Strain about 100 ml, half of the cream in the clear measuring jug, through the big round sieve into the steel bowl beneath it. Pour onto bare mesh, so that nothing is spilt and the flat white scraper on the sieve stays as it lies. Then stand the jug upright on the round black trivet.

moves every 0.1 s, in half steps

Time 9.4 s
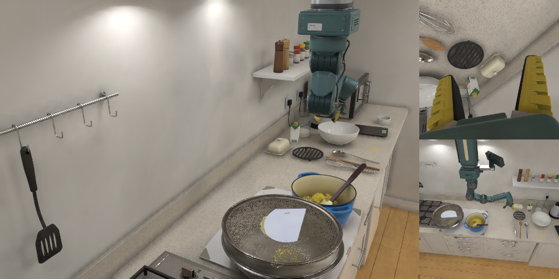C521 R647663712465588532412481456092e623619633

hold
R500500500500498498500
R500502500504494493495
R498504502507486485500
R498506502511478478493
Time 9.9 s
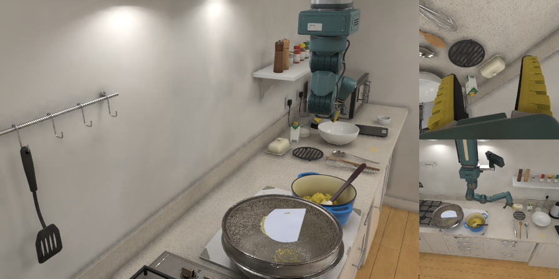C521 R646663712470589533414490449085e622620632

R497508503515470468500
R498512502519464459492
R497512503520460455500
R497514503521458451496
R497512505519456451500
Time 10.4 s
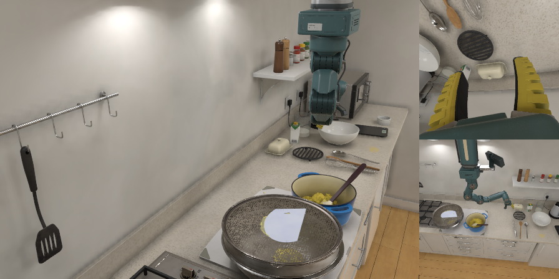C521 R646667713492590542441530425071e616624624

R496514501515456450500
R497512503511456447500
R497514503508458444500
R497512505506458444500
R497512503504460444500
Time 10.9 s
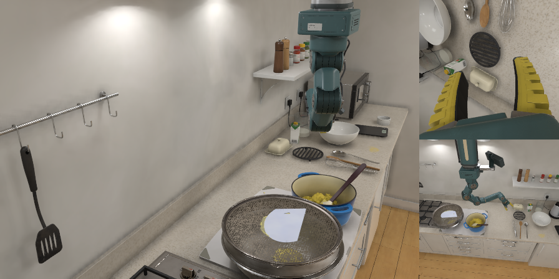C521 R645670714517584552496553415071e612628615

R496512501500462445500
R495512503496462444500
R497512503492464441500
R497512503488466440500
R497512503486468442500
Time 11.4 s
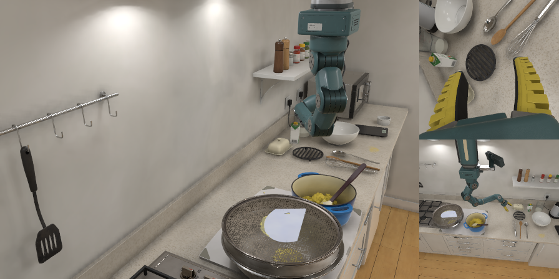C521 R644673715541572556549535420071e611631609

R497510503485470444500
R498510502488474450500
R497508503491478457500
R500506502493484468500
R498504500494488478500
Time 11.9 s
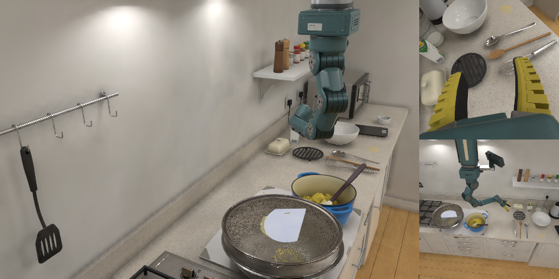C521 R643675716555559560572503431071e611634608

R500502500496494489500
R500502500499498496500
hold
hold
hold
B502500501
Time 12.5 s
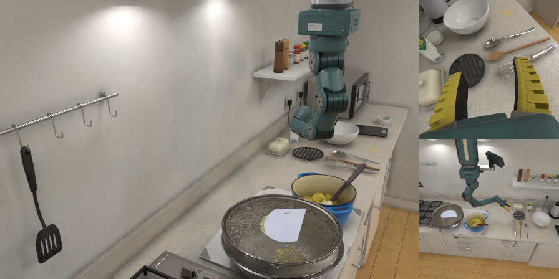C521 R643675716555557560574500432071e611634608

B506500505
B512500510
B519500515
B526500519
B533499523
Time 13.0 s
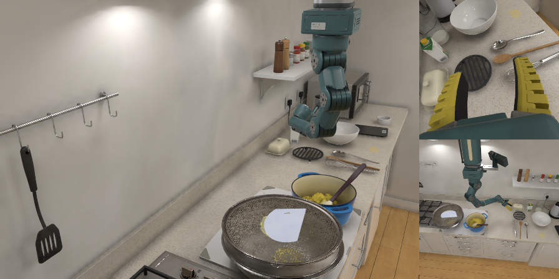C521 R642675725552557563577500436071e615634614

B539498528
B544497532
B549496536
B554494539
B559492543
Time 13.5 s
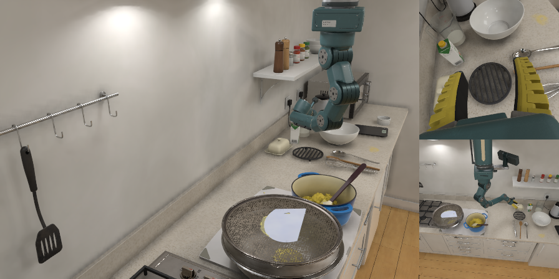C521 R642675749544557569584500447071e628634635

B563490545
B565487547
B567484549
B569481551
B571478552
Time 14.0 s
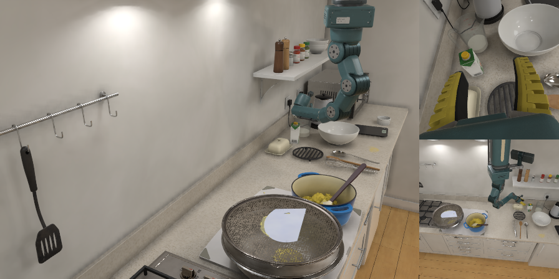C521 R641675781531557576593500463071e647634665

B571475552
B569472551
B567470551
B564469550
B561467549
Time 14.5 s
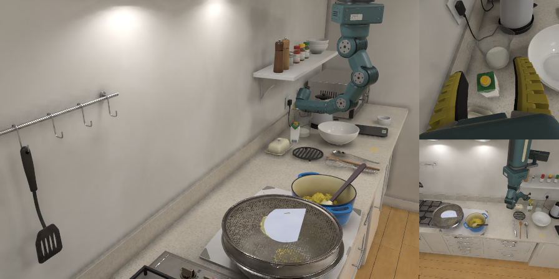C521 R640675811516557581598500481071e667634699

B557466547
B553466545
B548467542
B543468539
B538470536
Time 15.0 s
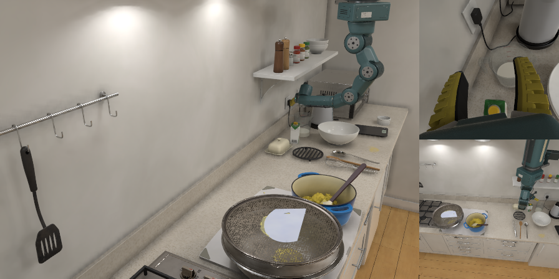C521 R640675832503557582600500496071e685634727

B534473532
B528476528
B523478524
B518482519
B514487514
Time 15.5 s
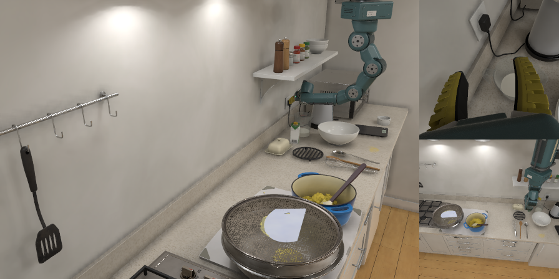C521 R640675842496557582600500506071e695634743

B509492509
B504496505
hold
hold
hold
hold
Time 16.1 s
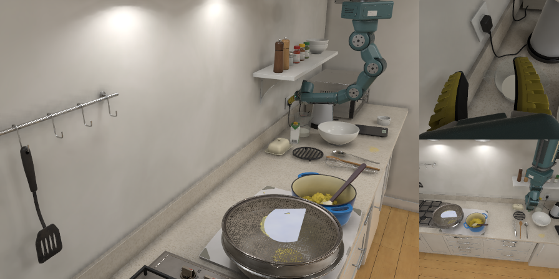C521 R640675843494557582600500507071e696634746

R499504504498504502500
R498510508494506501500
R495518515487512501500
R494526519481518502500
R490532527474524505500
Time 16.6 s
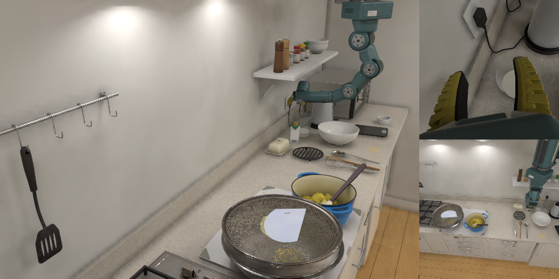C521 R639680847502566575600502496071e690634750

R491540533470528506500
R488544536468532505500
R489544532469530503500
R488536526472526504500
R493528521479522504500
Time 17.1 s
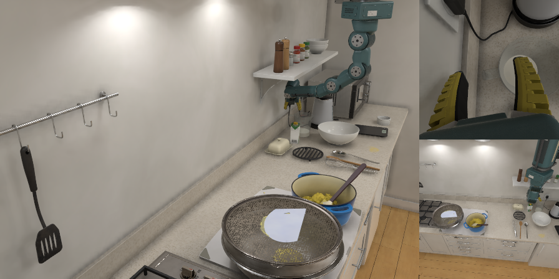C521 R636691855516583553595501470071e673629766

R495520515485514503500
R496512509489510502500
R499506504
hold
hold
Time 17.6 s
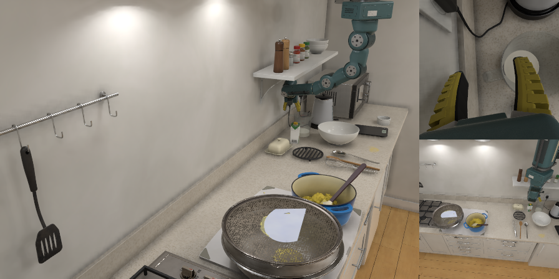C521 R635693857518586547593500464071e668626772

hold
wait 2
R500506500
R500514500500500500494
R500524500
R500532500500500500492
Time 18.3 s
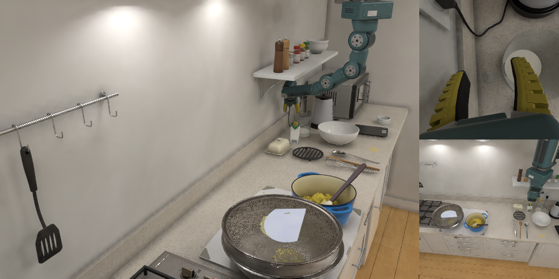C521 R635698857518586547593500464063e667627773

R502540498
R500540500500500500497
R500538500
R500534500500500502497
R500528498
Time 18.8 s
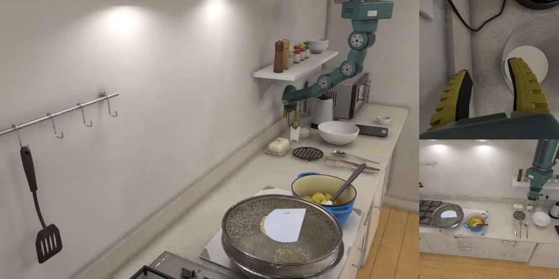C521 R635707857518587547593500464059e665627775

R500520500
R500514500
R500508500
R500506498
hold
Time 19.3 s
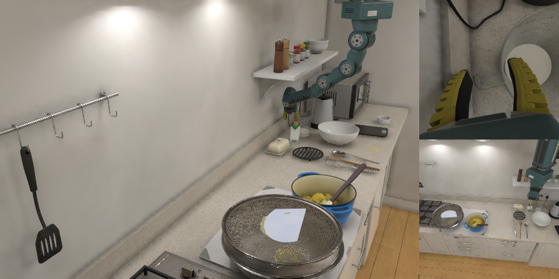C521 R635709857518587546593500464059e664627776

hold
R500500500500500500460
R500500500500500500460
R500500500500500500460
R500500500500500500460
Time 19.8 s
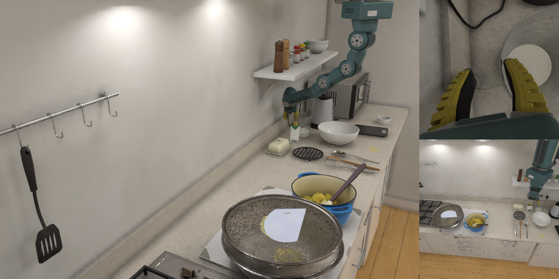C521 R635709857518587546593500464047e664627776

R500502500500500498490
R500502500500500498490
R500502500500500500490
R502500500502500500490
hold
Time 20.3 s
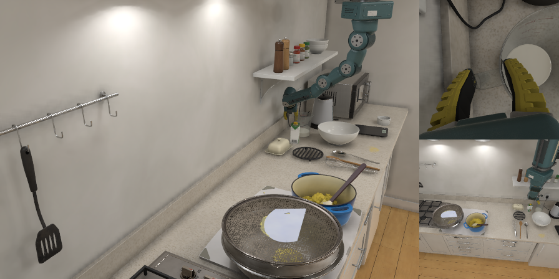C521 R635709857518587546593500464046e664627776

R500502500
R500502500
hold
hold
R500496500
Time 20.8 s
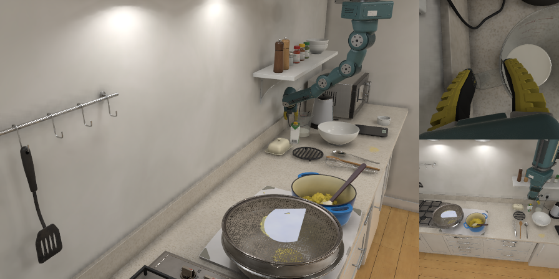C521 R635709857518587547593500464046e664627776

R500490500
R500482498500496498500
R500474498500490498500
R504472491500484498500
R509470486500478498500
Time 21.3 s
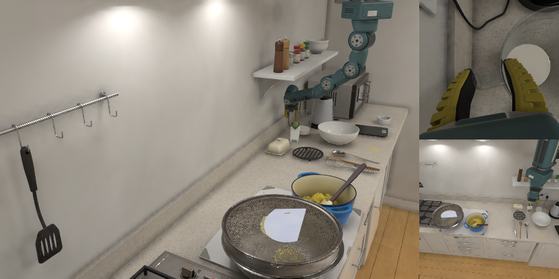C521 R636704855514586549596501472046e668629772

R510470484500470498500
R510474482500466500500
R511476478500464498500
R511476478502464498500
R511476478502462498500
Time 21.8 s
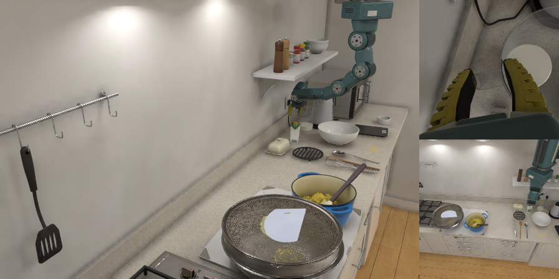C521 R639697850497586552600501504046e680632761

R513478478500462498500
R513478478500462498500
R513478478502464498500
R515476477502464498500
R519474478502466498500
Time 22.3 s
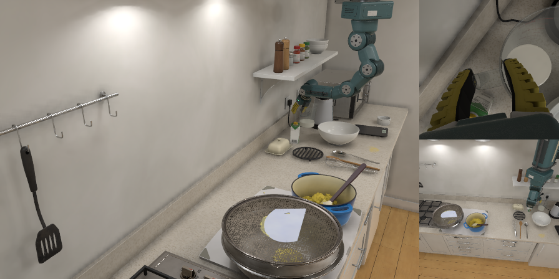C521 R643692844479585549593501538046e690631752

R527470479501470496500
R535466479501474496500
R545460479500476498500
R554458477500480498500
R560454480500484498500
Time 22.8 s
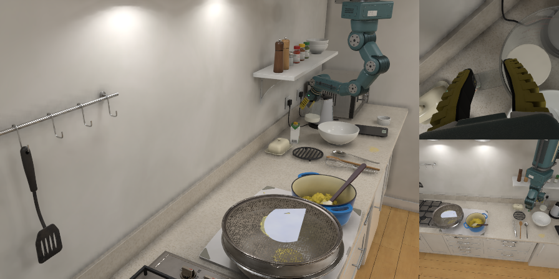C521 R654682838469585543582501557046e697628744

R563452481500484498500
R566452479501484496500
R568456478501486496500
R574462479500488498500
R581468476498488498500e490498479
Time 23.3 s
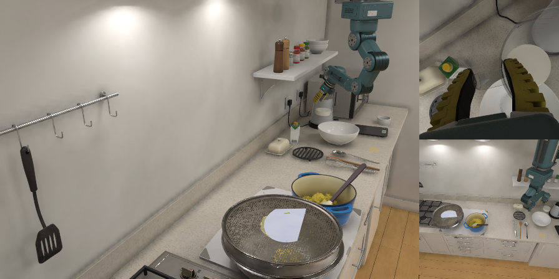C521 R673671832463585539574501568046e699624736

R585478473499490496500
R587484474499492496500
R581490476499494496500
R568496480499494496500
R548498486499496496500
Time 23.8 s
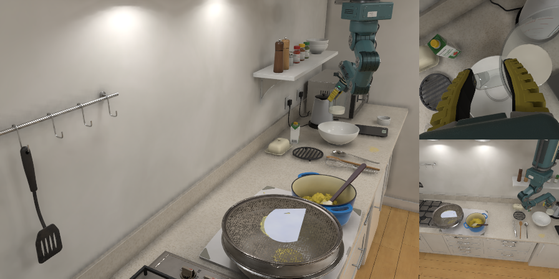C521 R693668826462586535569501573046e695624733

R530498492499498496500
R515498495
hold
hold
hold
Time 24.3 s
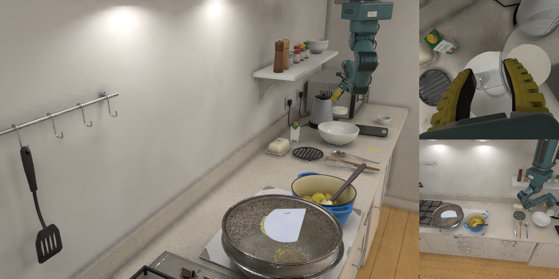C521 R695667825463587534568501573046e694624734

R502498502502500498500 B499501501
B496503505
B493507511
B490512518
R498498500 B486516524
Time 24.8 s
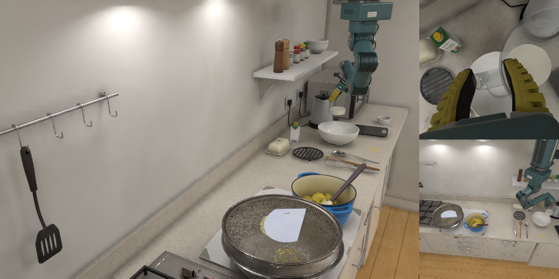C521 R690667822462587533565500576046e692624731

B482520530
B479524535
B476529541
B474534546
B472539550
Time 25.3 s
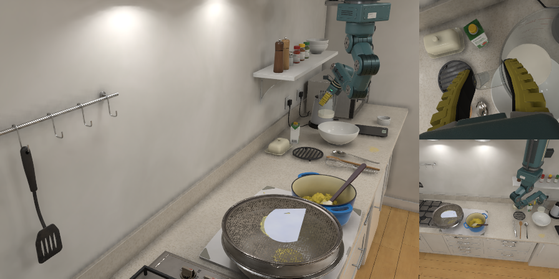C521 R668667804458587527554500584046e685624716

B470543554
B469548558
B470554562
B471559565
B472563567
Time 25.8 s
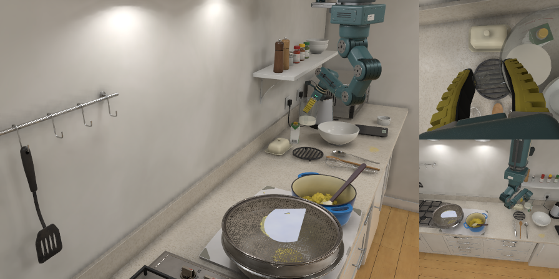C521 R634667771453587516533500594046e671624689

B474566568
B476569570
B480572571
B484574572
B488574571
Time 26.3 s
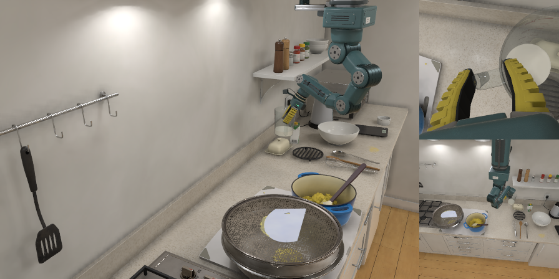C521 R596667726450587504508500600046e654624657

B492573570
B495571569
B499569568
B503566565
B506562562
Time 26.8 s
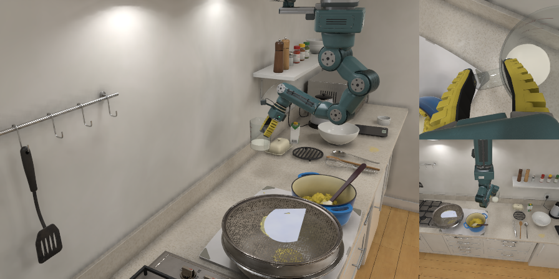C521 R563667681451587491483500599046e637624627

B508558559
B510553555
B511547550
B512541546
B512536541
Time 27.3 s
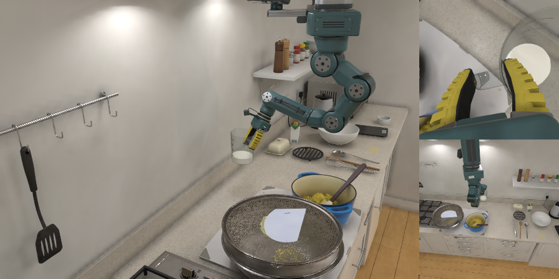C521 R541668645453587482465500594046e624624605

B511531536
B509526530
B508520525
B507515519
B505510513
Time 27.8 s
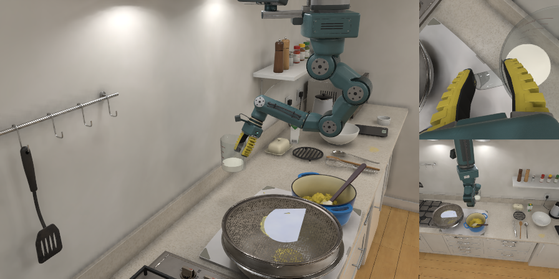C521 R532667628455587478456500590046e617624595

B502505506
hold
hold
hold
hold
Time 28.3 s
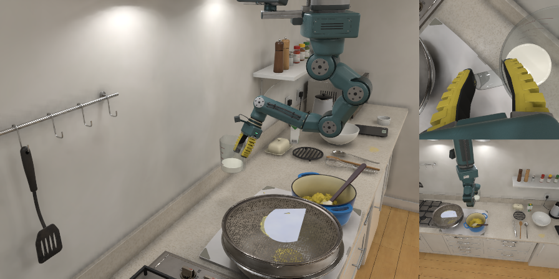C521 R532668627455587477455500589046e617624594

R491496492502502500500
R479494481502504500500
R462488465500508500500
R449484452500510500500
R438482436500512500500
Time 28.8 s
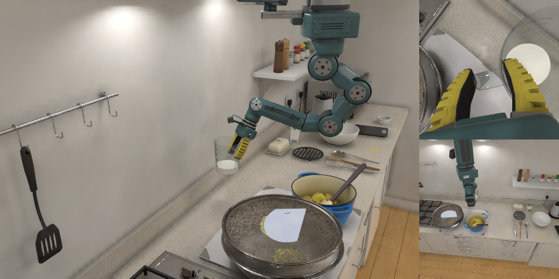C521 R523665618455587480461501592046e616624596

R434482425500514502500
R434480416500514502500
R439478411502512502500
R444478406502512502500
R453480404500512502500
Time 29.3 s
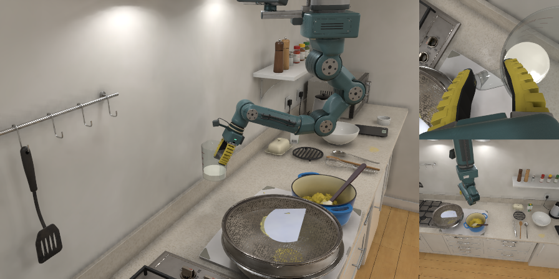C521 R507661594453587486473501596046e609625600

R460482401500512502500
R464482400500510502500
R471482398500510502500
R475482396500510500500
R484484394500510500500
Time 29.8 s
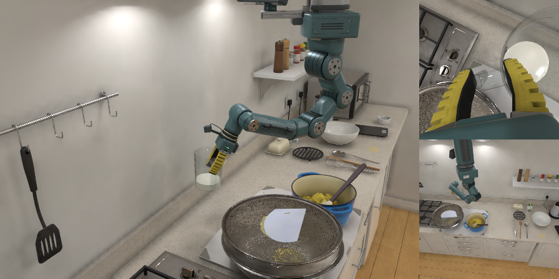C521 R499656567452587491484501599046e597625595

R488484393500510502500
R496488395502510502500
R498488395502508500500
R504492395500508500500
R510492396498508502500
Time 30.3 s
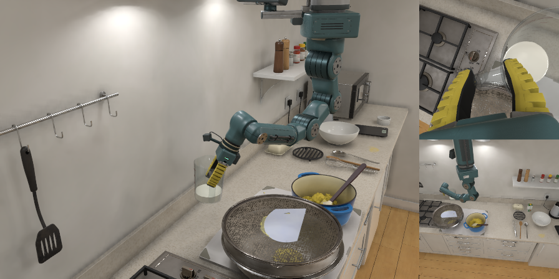C521 R500654539451587495493501600046e588623583

R517494401498508502500
R520490406496508501500
R526488409492508500500
R529486414490506500500
R532486419488506499500
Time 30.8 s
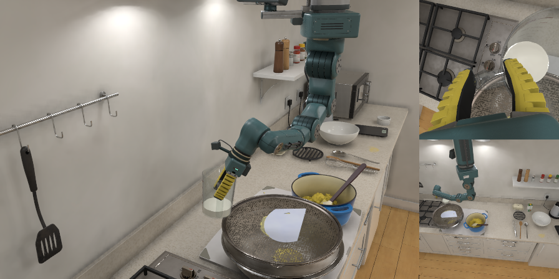C521 R506652515450586493501509600045e586620571

R534484419487506501500
R535484422487506501500
R533482421487506501500
R531482423487506501500
R532482425485506501500
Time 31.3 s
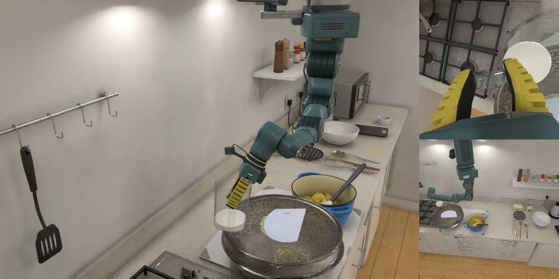C521 R516648494449585485507521597045e587617562

R528482436484504501500
R523480452481504502500
R515480470477502503500
R509478488472502504500
R504480501472500504500
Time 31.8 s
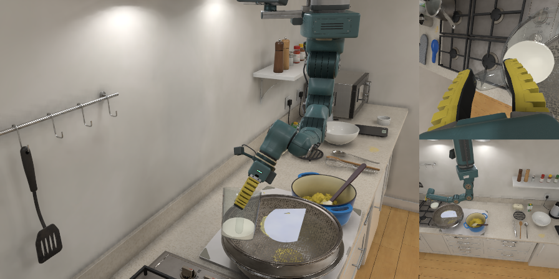C521 R520643485447578468509543590045e590618561

R500482508471500504500
R499486512471500504500
R501492516471500504500
R503496517468500505500
R502498519468500505500
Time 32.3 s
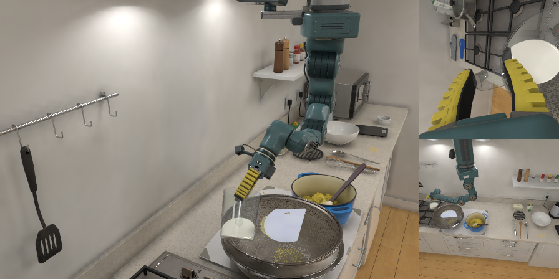C521 R521641488444564447507567574045e594625575

R503500523471500504500
R503498523471500504500
R503500523472500504500
R504500521477500503500
R503500515483500503500
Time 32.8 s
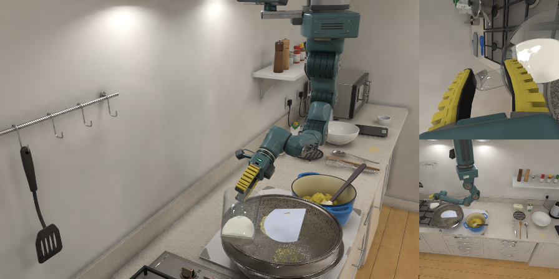C521 R521641494443547433504584555045e600631588

R500500510489500502500
hold
hold
R500498500498502500500
hold
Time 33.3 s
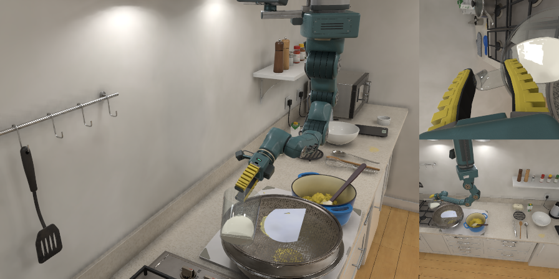C521 R521641495443544431505586551045e601632591

R502498500500500500500
hold
hold
hold
hold
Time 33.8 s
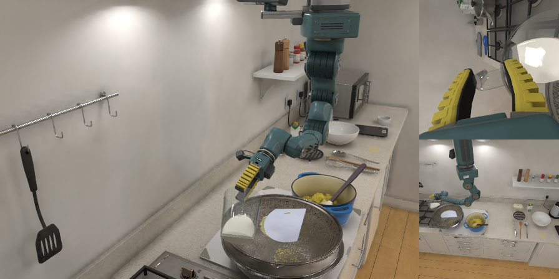C521 R522641495443545431505586552045e601632591

hold
hold
hold
hold
hold
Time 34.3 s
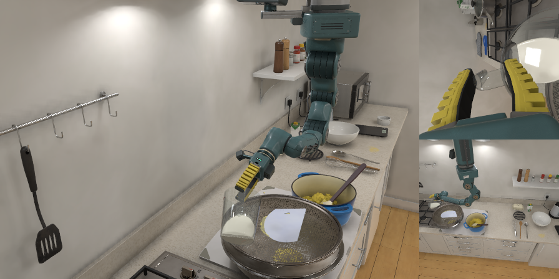C521 R521641495443545431505586552045e601632591

hold
hold
hold
hold
hold
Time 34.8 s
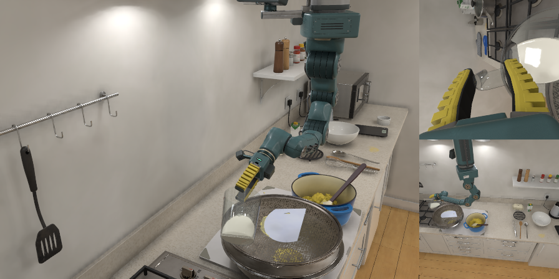C521 R521641495443545431505586552045e601632591

R500500500498498500500
R502500502496498501500
R503502507494496501500
R504504511491492502500
R505504513489492502500
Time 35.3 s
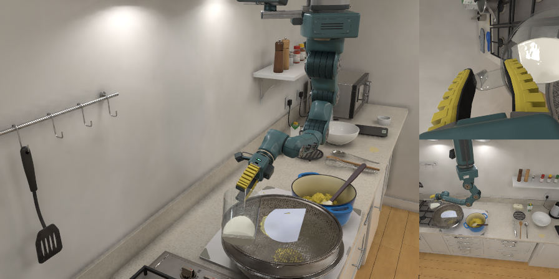C521 R522642497446540426502588547045e602632593

R505504515487492501500
R503502515487494501500
R503502515487496501500
R503498513487498503500
R503498513487500503500
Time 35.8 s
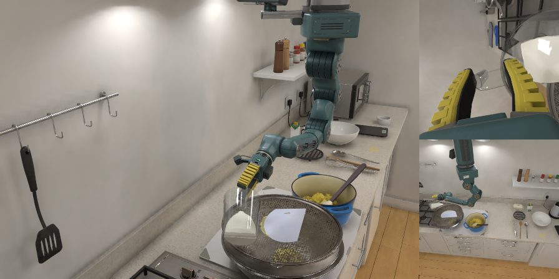C521 R523643501448530420499593536045e605633599

R501500515487500501500
R501500515487500501500
R501500513489500502500
R501500513491500502500
R500500510492500500500
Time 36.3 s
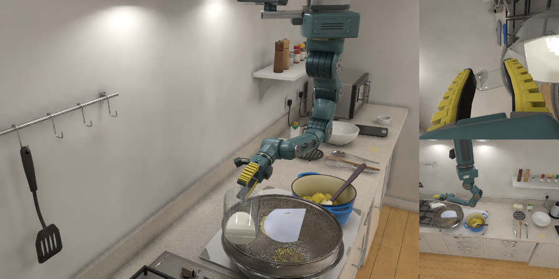C521 R523643504448522418497596527045e608634603

R501502506494500501500
hold
hold
hold
hold
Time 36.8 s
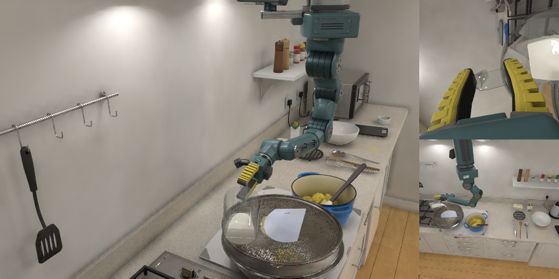C521 R523643505448520417497597525045e609634604

hold
hold
hold
hold
hold
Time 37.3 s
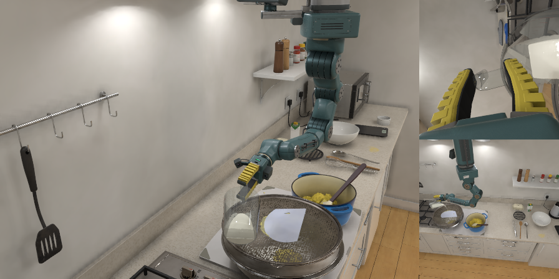C521 R523643505448520417497597525045e609634604

R500498500498500500500
hold
hold
hold
hold
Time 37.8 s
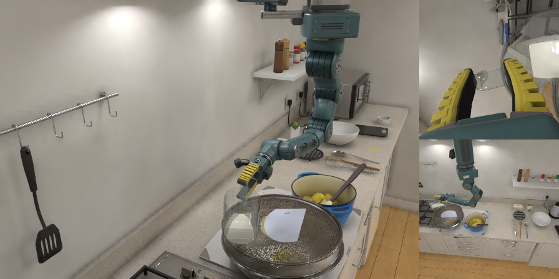C521 R523643505448520417498597525045e609634604

hold
hold
R500498498502500500500
R499498494506500499500
R497496485513500499500
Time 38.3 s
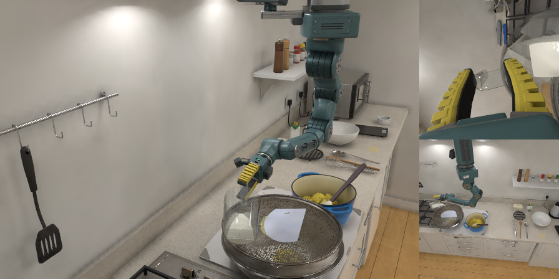C521 R523643504448523418498596528045e608634603

R497494477517500497500
R496494471523500497500
R495492466529500496500
R495494464533500497500
R497494465533498497500
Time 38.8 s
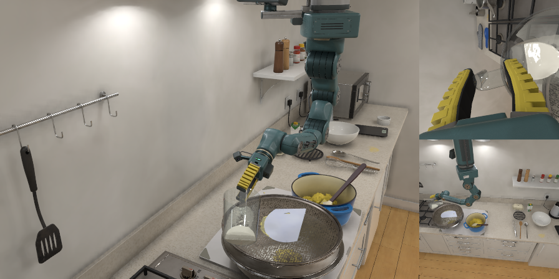C521 R522642495449545427500585552045e602632593

R497496469534500495500
R496496471534500495500
R496496472534500495500
R497500475534500495500
R497502477534500495500
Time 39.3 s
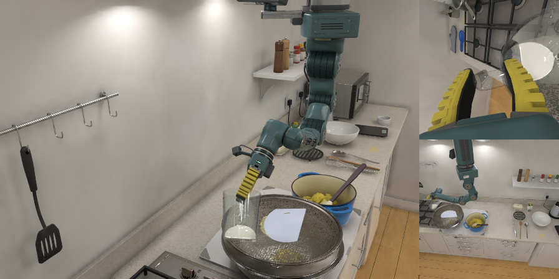C521 R522642488451568445503564577045e594626577

R498504479534500495500
R497506483536500495500
R499510485536498495500
R498514489534500495500
R499518494534500495500
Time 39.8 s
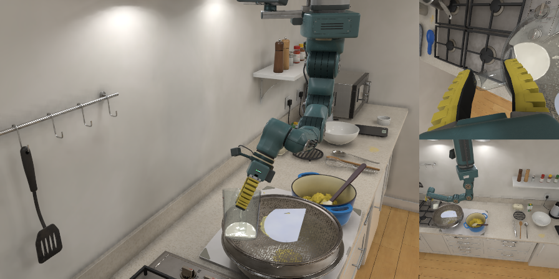C521 R521645484454584470505536593045e589617561

R501520496536500495500
R500522498536500495500
R500522502533500497500
R501520504531500497500
R503516505525500497500
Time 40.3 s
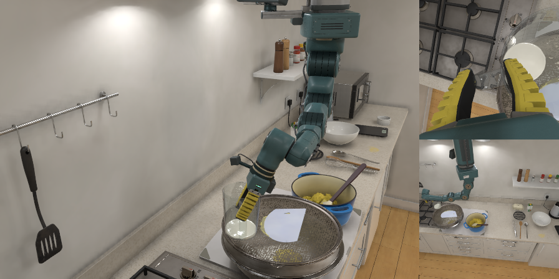C521 R521650484457590497506506600045e586609549

R502510502517500497500
R501508504511500498500
hold
R500498500502500498500
R500498500502500498500
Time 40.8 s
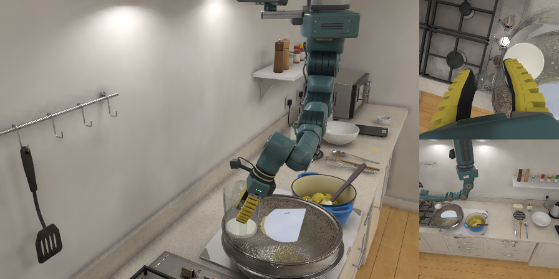C521 R521652485458591503506500600045e585606546

hold
hold
hold
hold
hold
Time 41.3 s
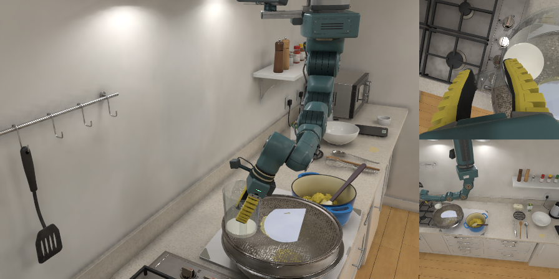C521 R521652485458591503506499600045e585606546

hold
R500498500502500500500
hold
hold
hold
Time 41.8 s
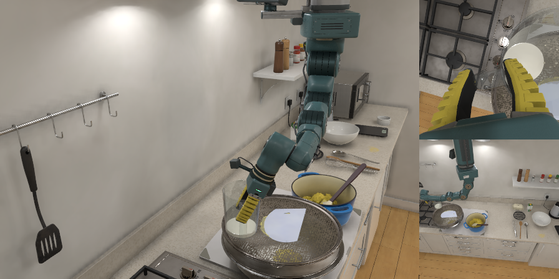C521 R521652485458590504506499600045e585606546

hold
hold
hold
hold
hold
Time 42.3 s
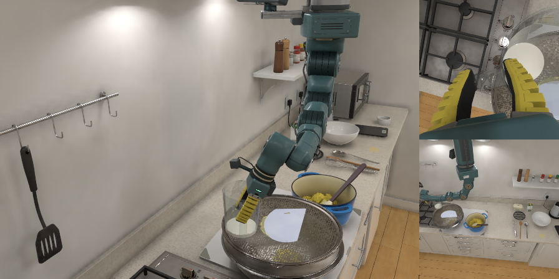C521 R521652485458590504506499600045e585606546

hold
hold
hold
hold
hold
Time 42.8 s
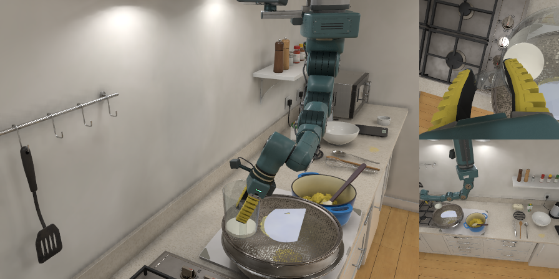C521 R521652485458590504506499600045e585606546

hold
hold
hold
hold
hold
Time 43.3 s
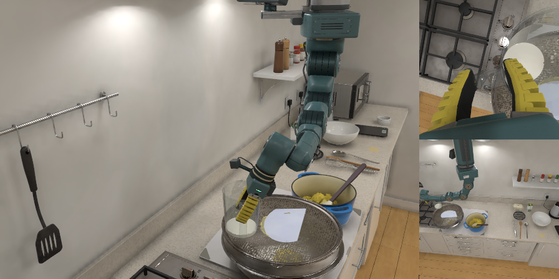C521 R521652485458590504506499600045e585606546

hold
hold
hold
hold
hold
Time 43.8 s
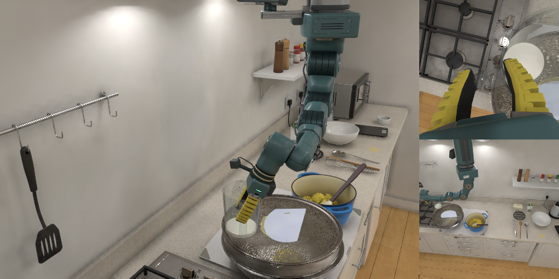C521 R521652485458590504506499600045e585606546

hold
hold
hold
hold
hold
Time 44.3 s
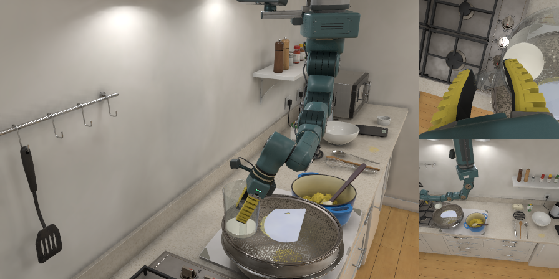C521 R521652485458590504506499600045e585606546

hold
hold
hold
hold
hold
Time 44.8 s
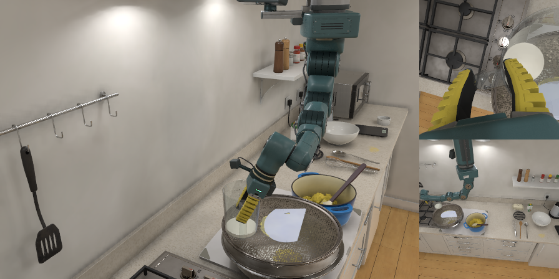C521 R521652485458590504506499600045e585606546

hold
hold
hold
hold
hold
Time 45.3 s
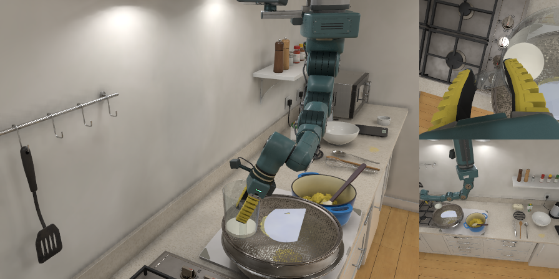C521 R521652485458590504506499600045e585606546

hold
hold
hold
hold
hold
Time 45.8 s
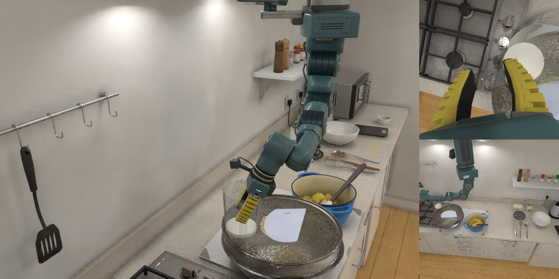C521 R521652485458590504506499600045e585606546

hold
hold
hold
hold
hold
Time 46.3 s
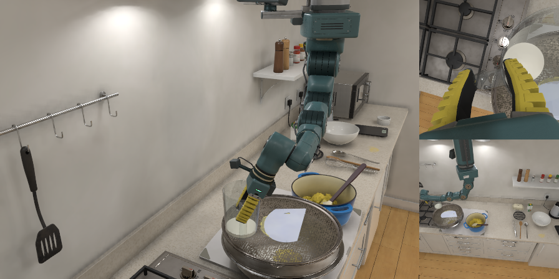C521 R521652485458590504506499600045e585606546

hold
hold
hold
hold
B500499500
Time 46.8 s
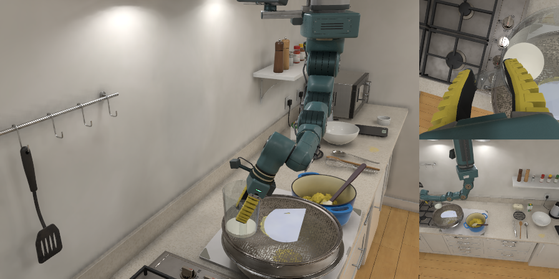C521 R521652485458590504506499600045e585606546

B498496498
B496491496
B493485494
B490480492
B487474490
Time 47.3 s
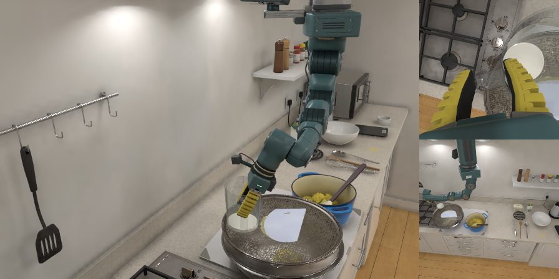C521 R523652493458591505508499600045e587606551

B485469488
B483463486
B482458483
B480454481
B478450480
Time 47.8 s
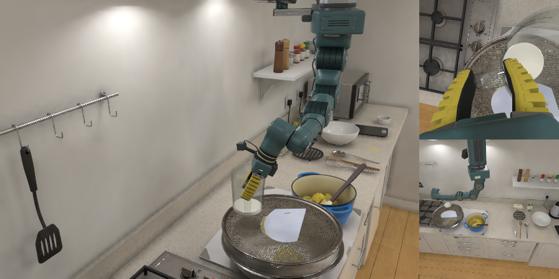C521 R529652519458591507514499599045e596606571

B478445479
B478441478
B477438476
B476435475
B477432475
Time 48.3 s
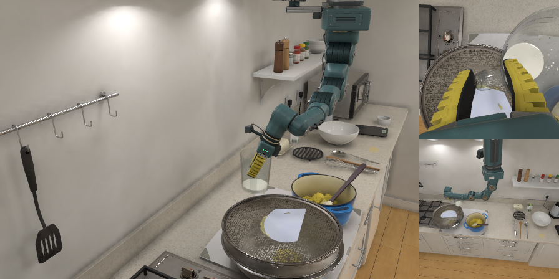C521 R538652557459591511523499597045e609606603

B479429474
B480428474
B480428473
B482428473
B484427474
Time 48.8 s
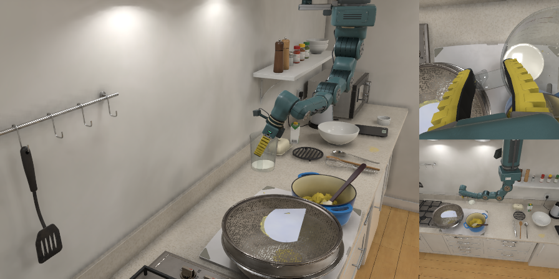C521 R549652602460591515532499595045e625606640

B485428474
B487430475
B489432475
B490435476
B492438478
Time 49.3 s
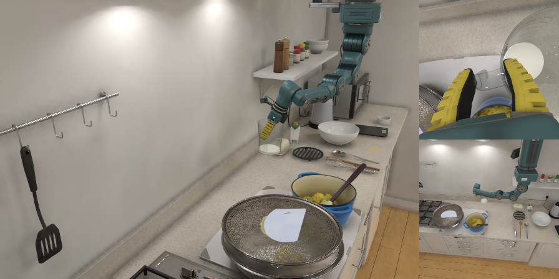C521 R561652644462591518540499591045e640606675

B494442479
B495446481
B496451482
B497455484
B498461486
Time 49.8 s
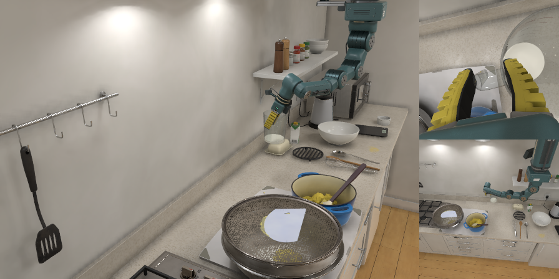C521 R570652675463591521546499589045e652606702

B499467488
B499473490
B499478492
B500484494
B500491497
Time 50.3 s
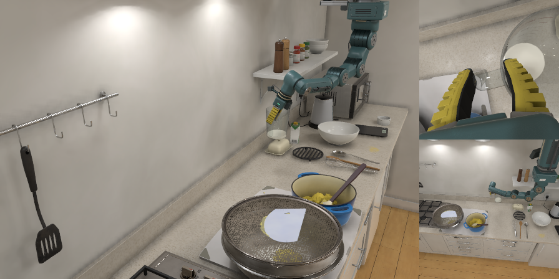C521 R574652689463590522549499587045e658606715

hold
hold
hold
hold
hold
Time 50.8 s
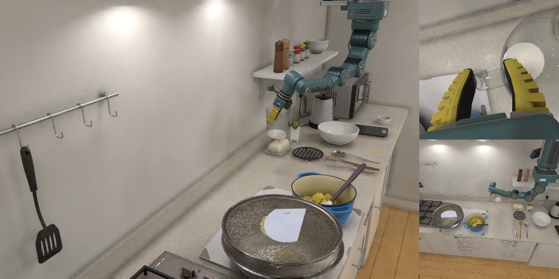C521 R575652689463590522549499587045e658606715

hold
hold
hold
hold
hold
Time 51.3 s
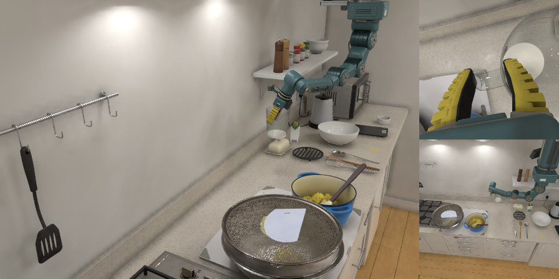C521 R575652689463590522549499587045e658606716

hold
hold
hold
hold
hold
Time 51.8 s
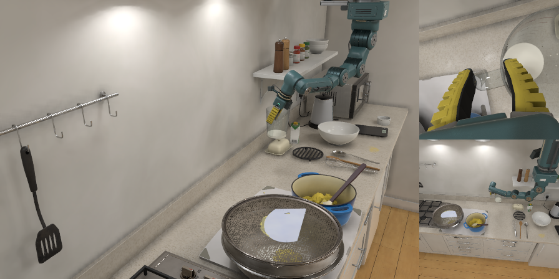C521 R575652689463590522549499587045e658606716

hold
R507504508
R517512518
R531524535
R545532548
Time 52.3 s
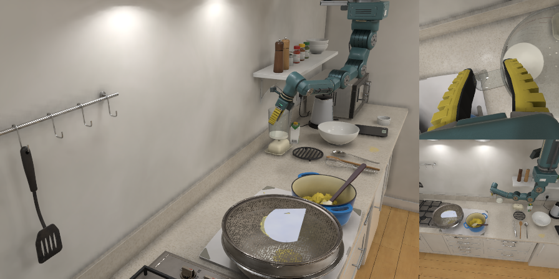C521 R579655694463590521549499587045e662610719

R558544562502502498500
R563550569
R566552573502502498500
R566552573
R566552572502502498500
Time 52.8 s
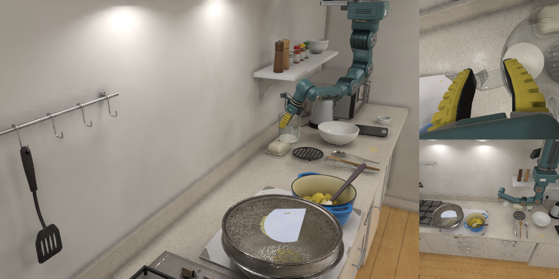C521 R596669713464591522550499587045e679624735

R566552573
R568552574502502498500
R568552574
R566552572502504498500
R565552571
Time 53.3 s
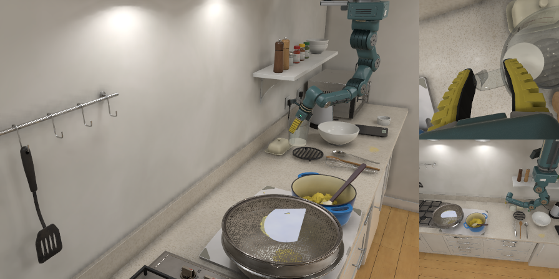C521 R613683732464591523552499586045e698631752

R563550569502508500500
R559550568502514498500
R550548562502520498500
R542546552502522498500
R532542540502520500500
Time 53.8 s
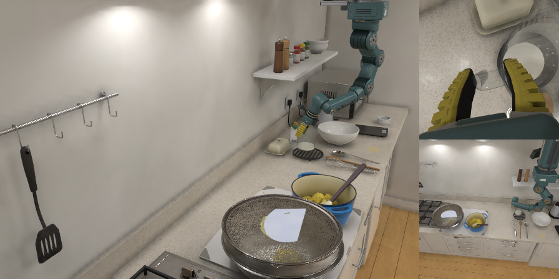C521 R627696749468590528564498577045e711631762

R522540529502514498500
R511536515500508498500
R505530505500504498500
R502522500
R500516500
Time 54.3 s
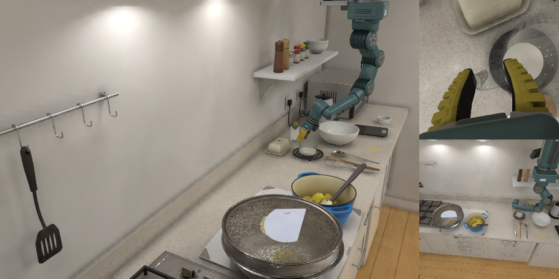C521 R629704752470591530568498573045e712633763

R498508500
R500506500
hold
hold
hold
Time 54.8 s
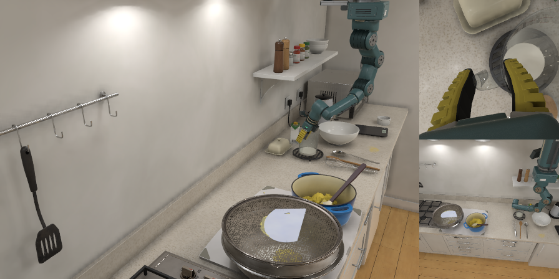C521 R629704752471591531568497573045e711633762

hold
hold
hold
hold
hold
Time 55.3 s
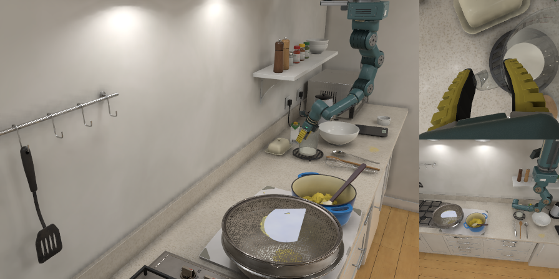C521 R629704752471591531568497573045e711633762

hold
hold
hold
hold
hold
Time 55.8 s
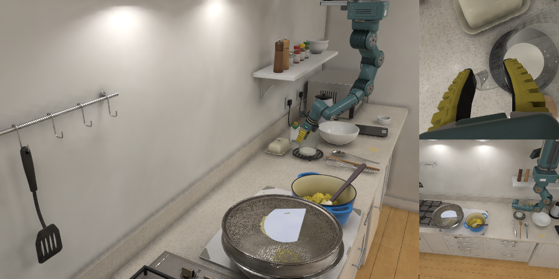C521 R629704752471591531568497573045e711633762

R500498500502500498500
hold
hold
R500500500500500500500
hold
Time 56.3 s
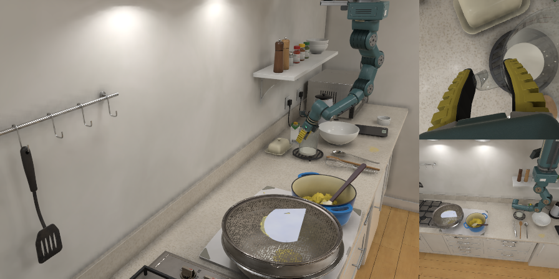C521 R629704752471591531568497573045e711633762

R500500500500500500515
hold
hold
hold
R502500500498500502500
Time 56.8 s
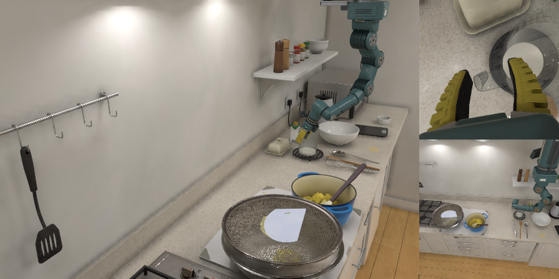C521 R628704752471591531568497573059e711633762

hold
R502494500
R500482500500500502500
R502470498500500502503
R503458497500500500500
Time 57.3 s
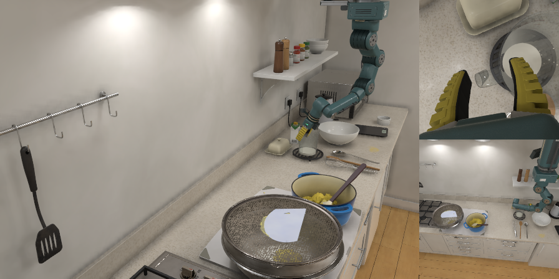C521 R629700751469590530568499573062e713632763

R503450497502500500500
R504446499505502505500
R507446504510502510507
R507450508517502518500
R506454510524502523505
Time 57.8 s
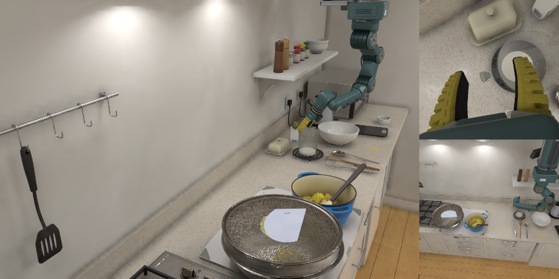C521 R631686752461584538569499572073e716630767

R508458512527504528500
R505462513527504528505
R505468513525502526500
R504474511520502521500
R505482507515502516500
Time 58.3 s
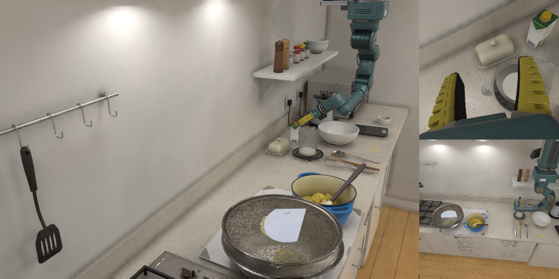C521 R632677755445564554571500571081e716629774

R501492504508502510500
R500498502
hold
hold
hold
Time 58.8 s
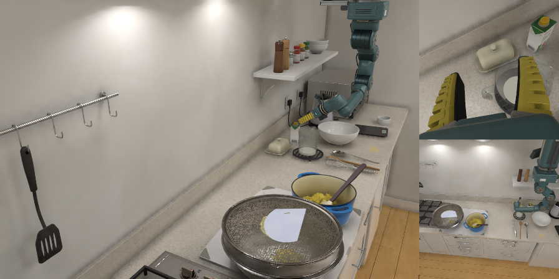C521 R632676755444561556571501570081e716629774

hold
hold
hold
hold
hold
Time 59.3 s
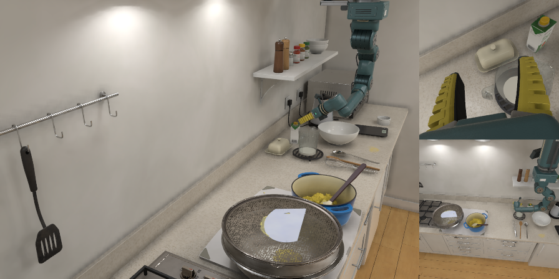C521 R632676755444561556571501570081e716629774

hold
hold
hold
hold
hold
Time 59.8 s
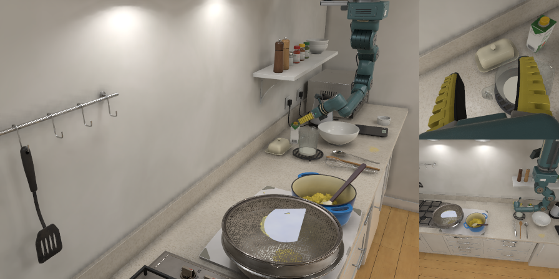C521 R632676755444561556571501570081e716629774

hold
hold
hold
hold
hold
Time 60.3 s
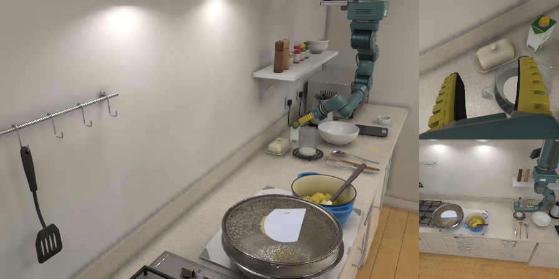C521 R632676755444561556571501570081e716629774

hold
hold
hold
hold
hold
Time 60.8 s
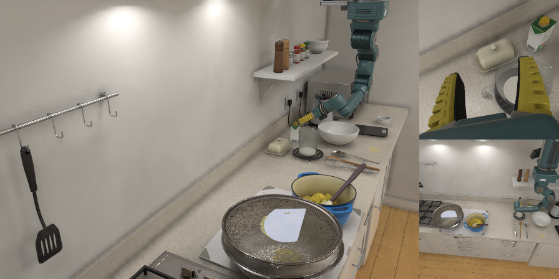C521 R632676755444561556571501570081e716629774

hold
hold
hold
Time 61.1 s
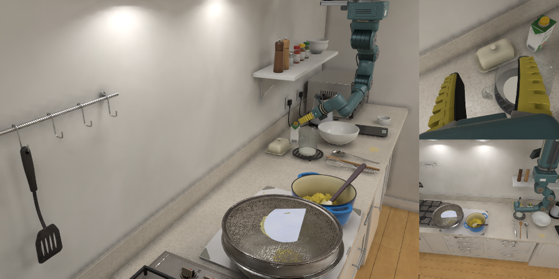C521 R632676755444561556571501570081e716629774

hold
hold
hold
hold
hold
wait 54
done
